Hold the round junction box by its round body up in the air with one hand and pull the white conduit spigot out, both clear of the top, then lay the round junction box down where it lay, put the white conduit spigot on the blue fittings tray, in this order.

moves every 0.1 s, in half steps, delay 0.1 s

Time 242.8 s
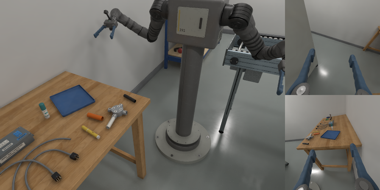C537 R422622588467536413407503537124e514644641 L664631411482543411403505522124e689643541

hold
R501500494499500497500 L494502499500502500500
R502502485500498496500 L485504494503504499500
R504506463499498490500 L462508486504510497500
R508510440496496482500 L437514477507516495497
R512512413494494474500 L409522470510522494500
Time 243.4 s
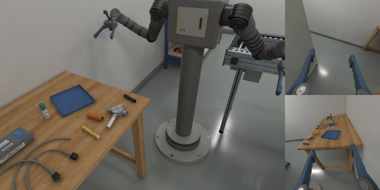C537 R422622586468537413407505536124e513644641 L661632410481544412403505524124e690642539

R513516390493492467500 L387526465511528492500
R516518376494492462500e452520462 L373530466514532492500
R518520368495492460500e447522455 L367530472515536490497
R519520367494492458500 L363532483516536488500
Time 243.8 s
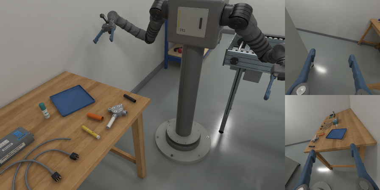C537 R424625570478538410408521532124e508646637 L645636405471549418407507537121e694641526

R519518367494492458500 L361532494516538488500
R519518367493492459500 L358532504515538490500
R517518366493490459500 L359530511515538490497
R517518366493490459500e447522430 L358530517515536490500
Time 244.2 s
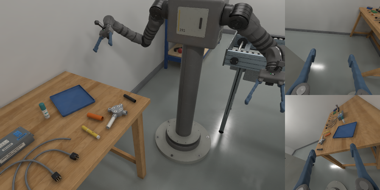C537 R427628548491539408414544527124e499650629 L623641403459558430417509556118e699637507

R516518367493492459500e450524422 L358528524513536489500
R516518367493492459500e455524416 L360528530513536489500
R518518368493492459500e461522414 L363526536513534489497
R517518374494492462500e464520416 L364524539512534491500
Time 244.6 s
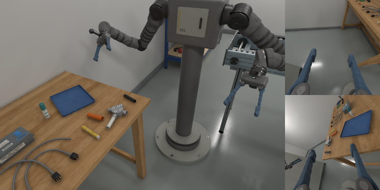C537 R430631527504535407425563520124e491653617 L600646406450566443430509571115e697632487

R515516387494494465500e473518421 L365522542512532491500
R511512410495496472500e481514435 L363520545512530491500
R508508436497496480500e488510452 L363518550511528492496
R505504462497498489500 L362516551511526492500
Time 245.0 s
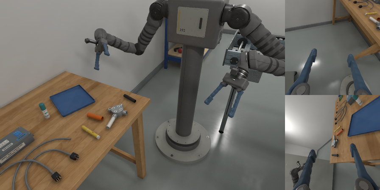C537 R432633508515530406439578515124e486656604 L578650412446572457444508583112e686631469

L361514553511524492500e381520425
L362512551510522494500e385496418
L363510552508518493497e389476416
L366510552508516493500e391460417
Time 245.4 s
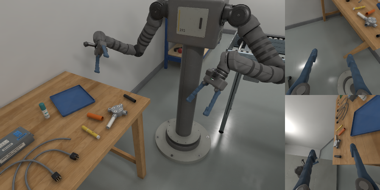C537 R433634503517529406442581514124e485657601 L558652419445577467455505589108e668634456

L366508552507512495500e386454421
L367508550507510495500e380448429
L365506549506506497496e376444436
L365504546506504497500e369440443
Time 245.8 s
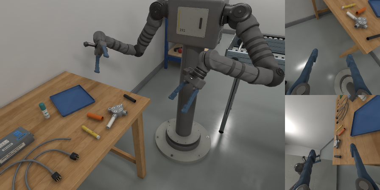C537 R433634503517529406442581514124e485657601 L534654428445580476463503593105e649627443

L365502546504500497500e363436454
L364502543504498497500e360430464
L362502542503496499496e356426475
L363500541503494499500e355422486
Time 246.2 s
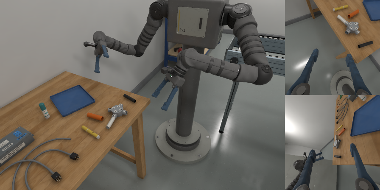C537 R433634503517529406442581514124e485657601 L512655435447582478464501593101e627617434

L361498540503490499500e354420499
L363498536502488501500e354418513
L362500534502488501500e356418525
L374506526502488501500e368436536
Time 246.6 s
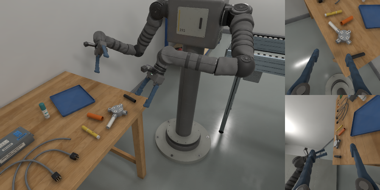C537 R433634503517529406442581514124e485657601 L490655442449583477459501591097e603604433

L388512520502490501500e385450542
L415518512e415470538
L442518506501496503500
L467514502
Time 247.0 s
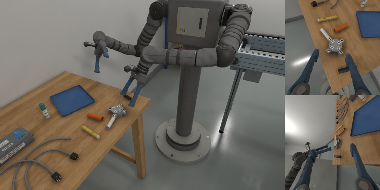C537 R433634503517529406442581514124e485657601 L473657445451583474454501589097e584595439

L484510500
hold
hold
hold
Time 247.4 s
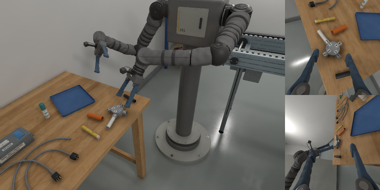C537 R433634503517528406442581514124e485657601 L467659445451583474453500588097e580595442

L498502499
L495508497
L485520494
L475540488
L463556484
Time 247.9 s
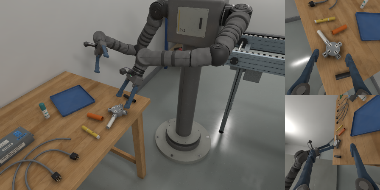C537 R433634503517528406442581514124e485657601 L467660445451583474453500588097e579596442

L462562481
L467556482
L476542486
L484526491
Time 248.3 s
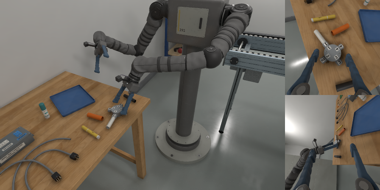C537 R433634503517528406442581514124e485657601 L461668442451583474453500588097e575601447

L491514495
hold
hold
L500500500500500500460
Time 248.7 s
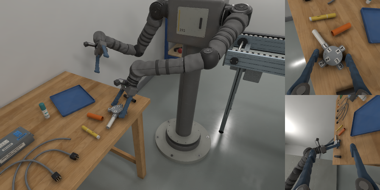C537 R433634503517528406442581514124e485657601 L459672441451583474453500588097e573603449

L500500500500500500460
L500500500500500500460
L500500500500500500460
L500500500500500500460
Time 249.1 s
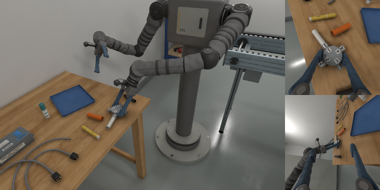C537 R433634503517528406442581514124e485657601 L459673441451583474453500588064e573603449

L500500500500500500490
L500500500500500500490
L500500500500500500490
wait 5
R500502491500500496487 L500494500
R502504480499498493474 L500484500
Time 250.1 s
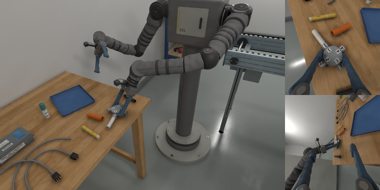C537 R433634503517528406442581514124e485657601 L459673441451583474453500588063e573603449

R504506456499496486500 L499466502
R507510433496496479461 L498448503500502500500
R510514407496494470500 L499428511500506500500
R513516390494492465460e490508407 L498412520500512500500
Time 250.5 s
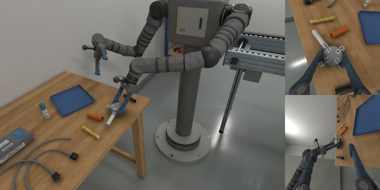C537 R434635496521526406449585512103e484657596 L459667441450583474454500589063e573601448

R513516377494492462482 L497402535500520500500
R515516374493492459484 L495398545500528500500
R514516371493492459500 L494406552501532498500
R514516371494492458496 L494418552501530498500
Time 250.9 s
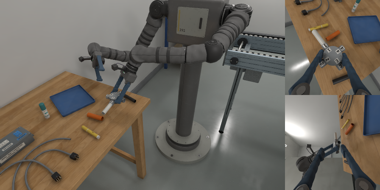C537 R436638476531516406468595506059e482658581 L458652446448583479464500593063e574593445

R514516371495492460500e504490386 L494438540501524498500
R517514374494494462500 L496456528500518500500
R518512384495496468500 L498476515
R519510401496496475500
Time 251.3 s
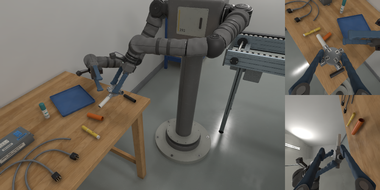C537 R438640456538505408490600501055e481656563 L457642453446583486476501597054e574586444

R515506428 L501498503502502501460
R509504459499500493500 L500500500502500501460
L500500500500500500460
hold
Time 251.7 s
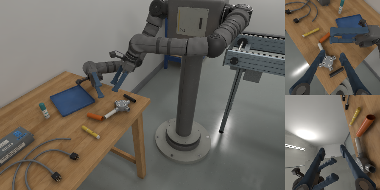C537 R441641444540500408499600500055e482654552 L457641453445583488478500597054e574586444

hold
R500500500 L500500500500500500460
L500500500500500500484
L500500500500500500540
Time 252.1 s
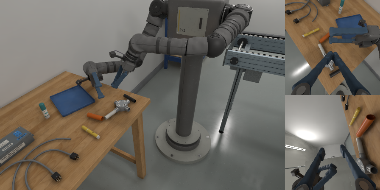C537 R441641444539500408499600500055e482654552 L457641453446583487478500597000e574585444

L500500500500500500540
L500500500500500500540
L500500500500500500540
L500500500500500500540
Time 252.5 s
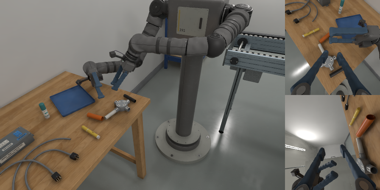C537 R441641444539500408499600500055e482654552 L457641453446583487478500597044e574585444

L500500500500500500540
L500500500500500500534
hold
hold
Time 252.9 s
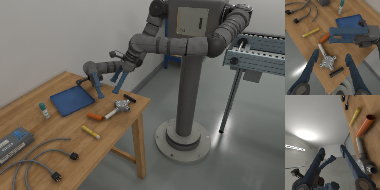C537 R441641444539500408499600500055e482654552 L457641453446583487478500597096e574585444

L503506499500502500500
L505518498500504500500
L513540498500508500500
L521564496500512500500
L526584494500516500500
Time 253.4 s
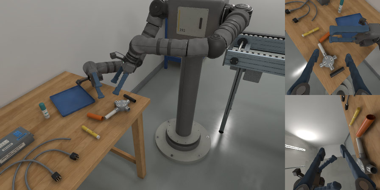C537 R441641444539500408499600500055e482654552 L458643453445583488479500598096e575587443

L528598495502518501500
L524600495502516501500
L518598496
L511586497500506500500
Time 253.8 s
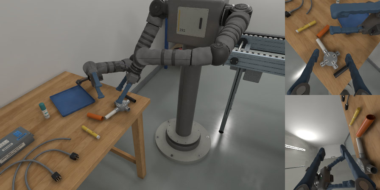C537 R441641444539500408499600500055e482654552 L462655452445583493487500599096e580596442

L507572499
L503554499
L500536500
L500520500
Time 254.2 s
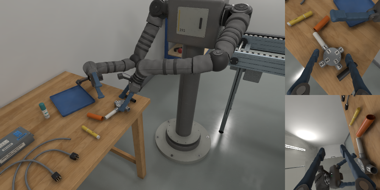C537 R441641444539500408499600500055e482654552 L463670452444583495491500600096e582603443

hold
hold
L500502500500500500460
L500500500500500500460
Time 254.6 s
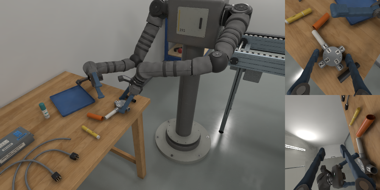C537 R441641444539500408499600500055e482654552 L463673452444583495491500600096e581605444

L500500500500500500460
hold
hold
L500500500500500500460
L500500500500500500460
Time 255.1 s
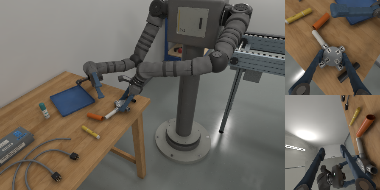C537 R441641444539500408499600500055e482654552 L463673452444583495491500600064e581605444

L500500500500500500490
L500500500500500500490
L500500500500500500490
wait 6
L500494500
L500486500
L500468500
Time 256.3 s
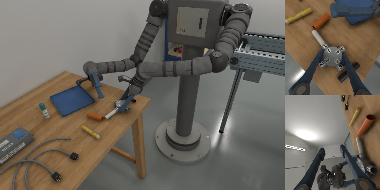C537 R441641444539500408499600500055e482654552 L463672452444583495491500600063e581605444

L500452500
L495432502500496500500
L490416501500494500500
L482402504500490500500
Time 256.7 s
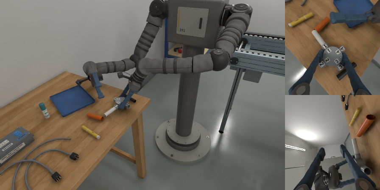C537 R441641444539500408499600500055e482654552 L463666452444583495491500600063e582601442

R501500498 L476396505500486500500
R502500497 L473400503500484500500
R501500494 L473414503500484500500
R501500494501500498500 L478434502500486500500
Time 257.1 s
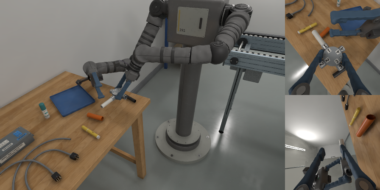C537 R441641444539500408499600500055e482654552 L460650453445583491484500599063e578592442

R501500494 L486456501
L492474502500494500500
hold
hold
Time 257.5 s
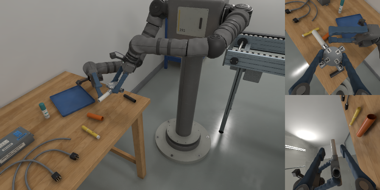C537 R441641443539500408500600500055e482654551 L457641453445583488478500598063e575586444

hold
hold
R504498493
R508498482
R515498465
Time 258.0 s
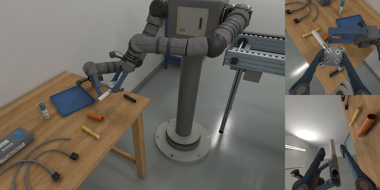C537 R441641443539500408500600500055e483654551 L457641453445583487477500597063e574585444

R521500454
R523500451
R521500454
R515500465498500499500
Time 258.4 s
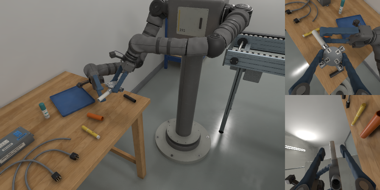C537 R444641436539500408500600500055e484653547 L457641453446583487477500597063e574585444

R511500476
hold
hold
hold
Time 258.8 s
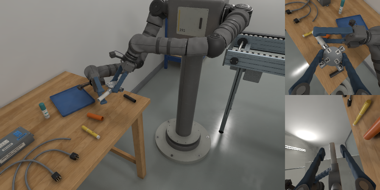C537 R446641432539499408501600500055e484652544 L457641453445583487477500597063e574585444

R501500498500500500460
R500500500500500500460
R500500500500500500460
hold
R500500500500500500460
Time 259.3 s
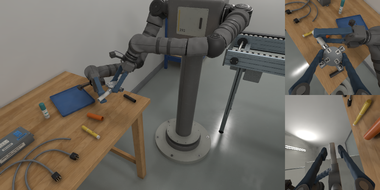C537 R446641432539499408501600500026e485652544 L457641453445583487477500597063e574586444

hold
hold
hold
hold
hold
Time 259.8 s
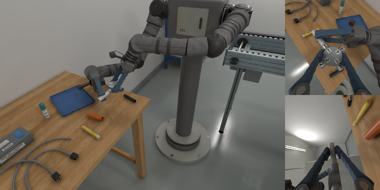C537 R446641432539499408501600500019e485652544 L457641453445583487477500597063e574586444

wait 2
R495500493499500502500
R493498487
R495498484499496502500
R499500486501496503500
R491500491501502503500
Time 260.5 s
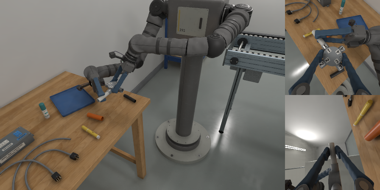C537 R446641431540499408500600499018e484651543 L457641452445583487477500597063e574586444

R484500496501510503500
R490500492499506502500
R500500488500498500500
R494500490500500500500
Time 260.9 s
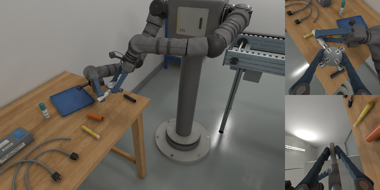C537 R445641430539500408499600500018e483651543 L456641452445582487477500597063e574586444

R487500495500506500500e509500491
R490500492499504502500
R500500488499498502500
R494500490499500502500
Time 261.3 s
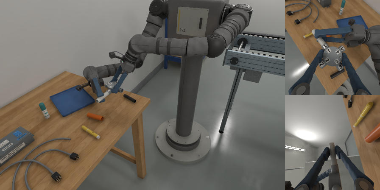C537 R445641430540500408500600499018e484650542 L456641452445582487477501597063e574586444

R487498495500508500500
R489498499500508500500
R497500496500502500500
R502500497500496500500
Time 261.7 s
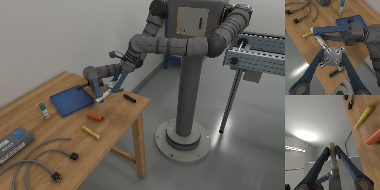C537 R444641429538500407499600499019e484650541 L457641453445583487477500597063e574586444

hold
hold
hold
hold
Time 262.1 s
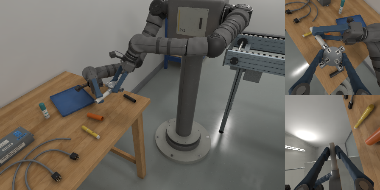C537 R444641428539500408499600499018e483649541 L457641453445583487477500597063e574586444

R497500496
R496500491
R490500481
R483500472
R477498462
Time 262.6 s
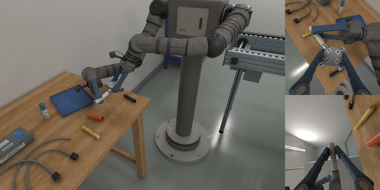C537 R443641426539499408499600499018e482648540 L457641453445583487477500597063e574585444

R475500459
R476500464
R482500471
hold
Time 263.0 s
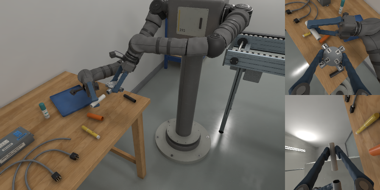C537 R439641420540499408499600499018e477642535 L457641453445583487477500597063e574585444

hold
hold
hold
L502510492500496500500
L503524483500492500500
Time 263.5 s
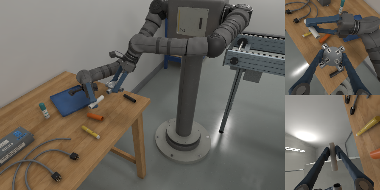C537 R438641419539500408499600499018e476640533 L457641453445583487477500597063e574586444

L504550468500482500500
L506574453500472500500
L507594447500466500500
L507606447500466500500
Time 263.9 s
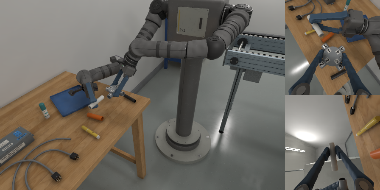C537 R438641419539500408499600499018e476640533 L457647449447583483469500595063e574589444

L505606457497474501500
L505598471497482501500
L503580486
L501562494
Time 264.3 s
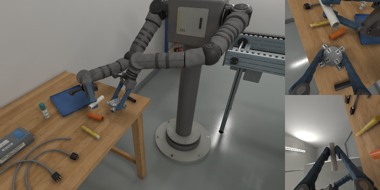C537 R438641419539500408499600499018e476640533 L458664441450583475455500589063e573598447

L500540500
L500524500
hold
hold
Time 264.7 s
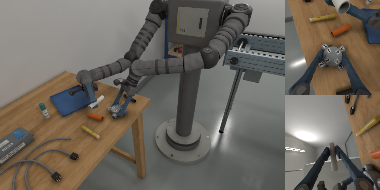C537 R438641419539500408499600499018e476640533 L458672440450583474453500588063e573603449

hold
L500502500500500500533
hold
hold
hold
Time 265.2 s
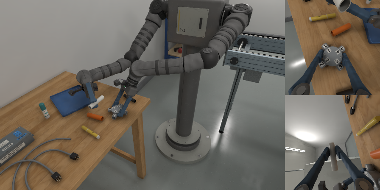C537 R438641419539500408499600499018e476640533 L459673441451583474453500588074e573603450

hold
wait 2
R495502504503500502500 L504494500
R489504508506502506500 L510486503
R478508520513502514500 L520468509
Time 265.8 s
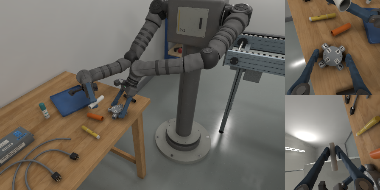C537 R438641419539500408499600500018e476640533 L459673441450583474453500588096e573603449

R468510528520504522500 L528450516
R455514539526506528500e473500533 L538426521
R450516545530506533500 L544408524
R445518550533506535500 L542400523
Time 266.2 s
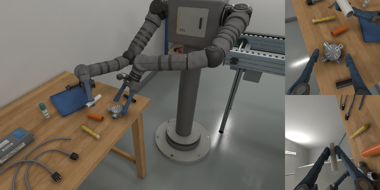C537 R433643424536515408487599511018e473640537 L463664443450582473453500588096e576599445

R443518553534506537500 L535404519
R441518552536508538500 L524424514
R440518554536508538500 L516446509
R441516552536508538500 L509468505
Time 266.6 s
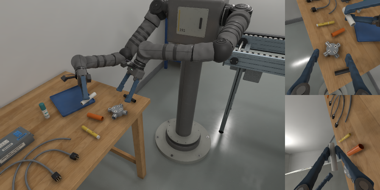C537 R424646432527539412468590530018e467639544 L469650446450582473453500588096e581589440

R440516554535508536500
R440516554535508536500e451466544
R439516553535506536500e448460549
R439516553534506537500e443450553
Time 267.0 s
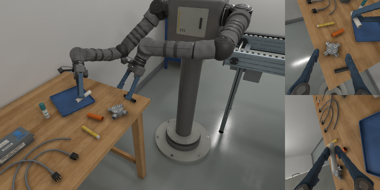C537 R414649440513560421453574548018e459635551 L470647446450583474453500588096e582587439

R440516554534506537500e442442555
R439514556534508537500e443438553
R441514557534508537500e446432548
R439516556536508538500e454434538
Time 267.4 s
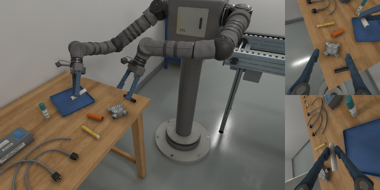C537 R404651449496575434442552562018e450626560 L470647446450583474453500588096e582587439

R438514557537506536500e460436531
R439514556535506536500e464436524
R439512556535508536500e469436519
R444512551532508534500e473440515
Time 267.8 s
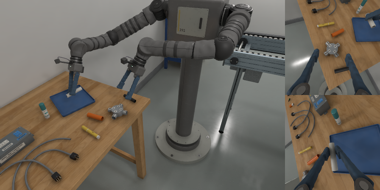C537 R395653458477583450436526572018e443616565 L470647446450583474453500588096e582587439

R449508547528506532500e479450509
R462506536521504523500e485462506
R474504527516504516500e490472501
R485502515
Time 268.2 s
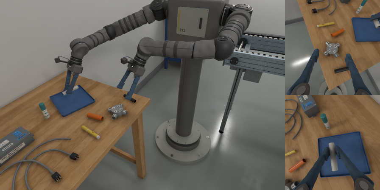C537 R387655465462585463436504577018e439608567 L470647446450583474453500588096e582587439

hold
R497502501502500501500
R500502500
hold
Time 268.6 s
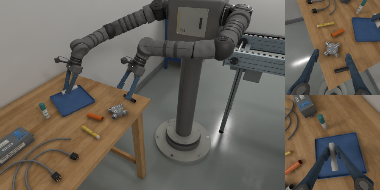C537 R385655466459585466437500577018e439605567 L470647446450583474453500588096e582587439

hold
R500508500
R500518500e499498502
R500538500e501500503
R500556500e503508502
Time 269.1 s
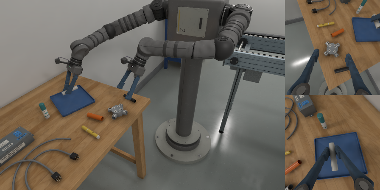C537 R386657466459585467437500577018e439606567 L470647446450583474453500588096e582587439

R500568500
R503572499
R502562501
R500548500
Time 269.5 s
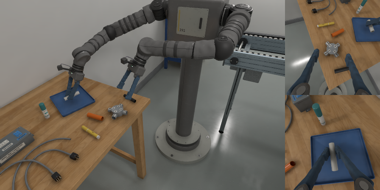C537 R386667466459585467437500577018e440608567 L470647446450583474453500588096e582587439

R499532502
R500520500
hold
hold
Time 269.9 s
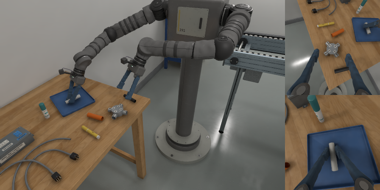C537 R385673466459585466437500577018e441611566 L470647446450583474453500588096e582587439

hold
hold
R500500500500500500523
hold
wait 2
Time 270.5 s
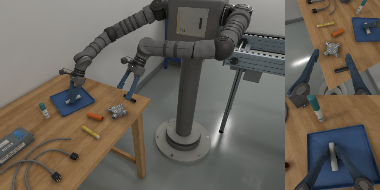C537 R386673466459585466437500577019e441611566 L470647446450583474453500588096e582587439

hold
hold
R500498500
R502492501
R504478505
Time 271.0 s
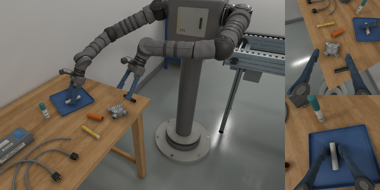C537 R386673466459585466437500577042e441611566 L470647446450583474453500588096e582587439

R508458507
R514436512
R519416515
R523404520
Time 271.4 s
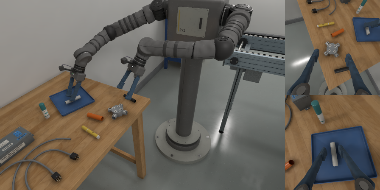C537 R387666468459585466437500577042e440608569 L470647446450583474453500588096e582587439

R523404520
R521418516
R516440513
R509462509
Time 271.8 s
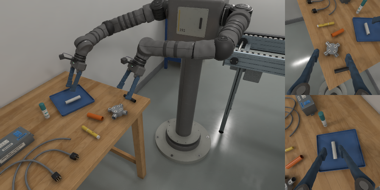C537 R391651470459585466437500577042e437602573 L470647446450583474453500588096e582587439

hold
R502492501
hold
hold
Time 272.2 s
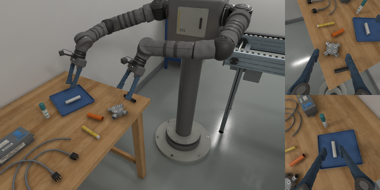C537 R392648471459585466437500577042e436600575 L470647446450583474453500588096e582587439

hold
hold
hold
hold
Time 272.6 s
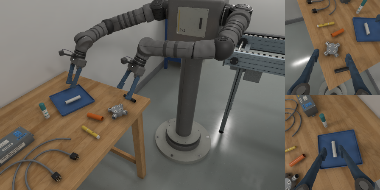C537 R392648471459585466437500577042e436600574 L470647446450583474453500588096e582587439

hold
hold
hold
hold
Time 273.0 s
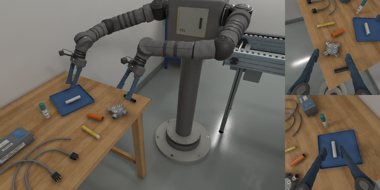C537 R392648471459585466437500577042e436600574 L470647446450583474453500588096e582587439

done
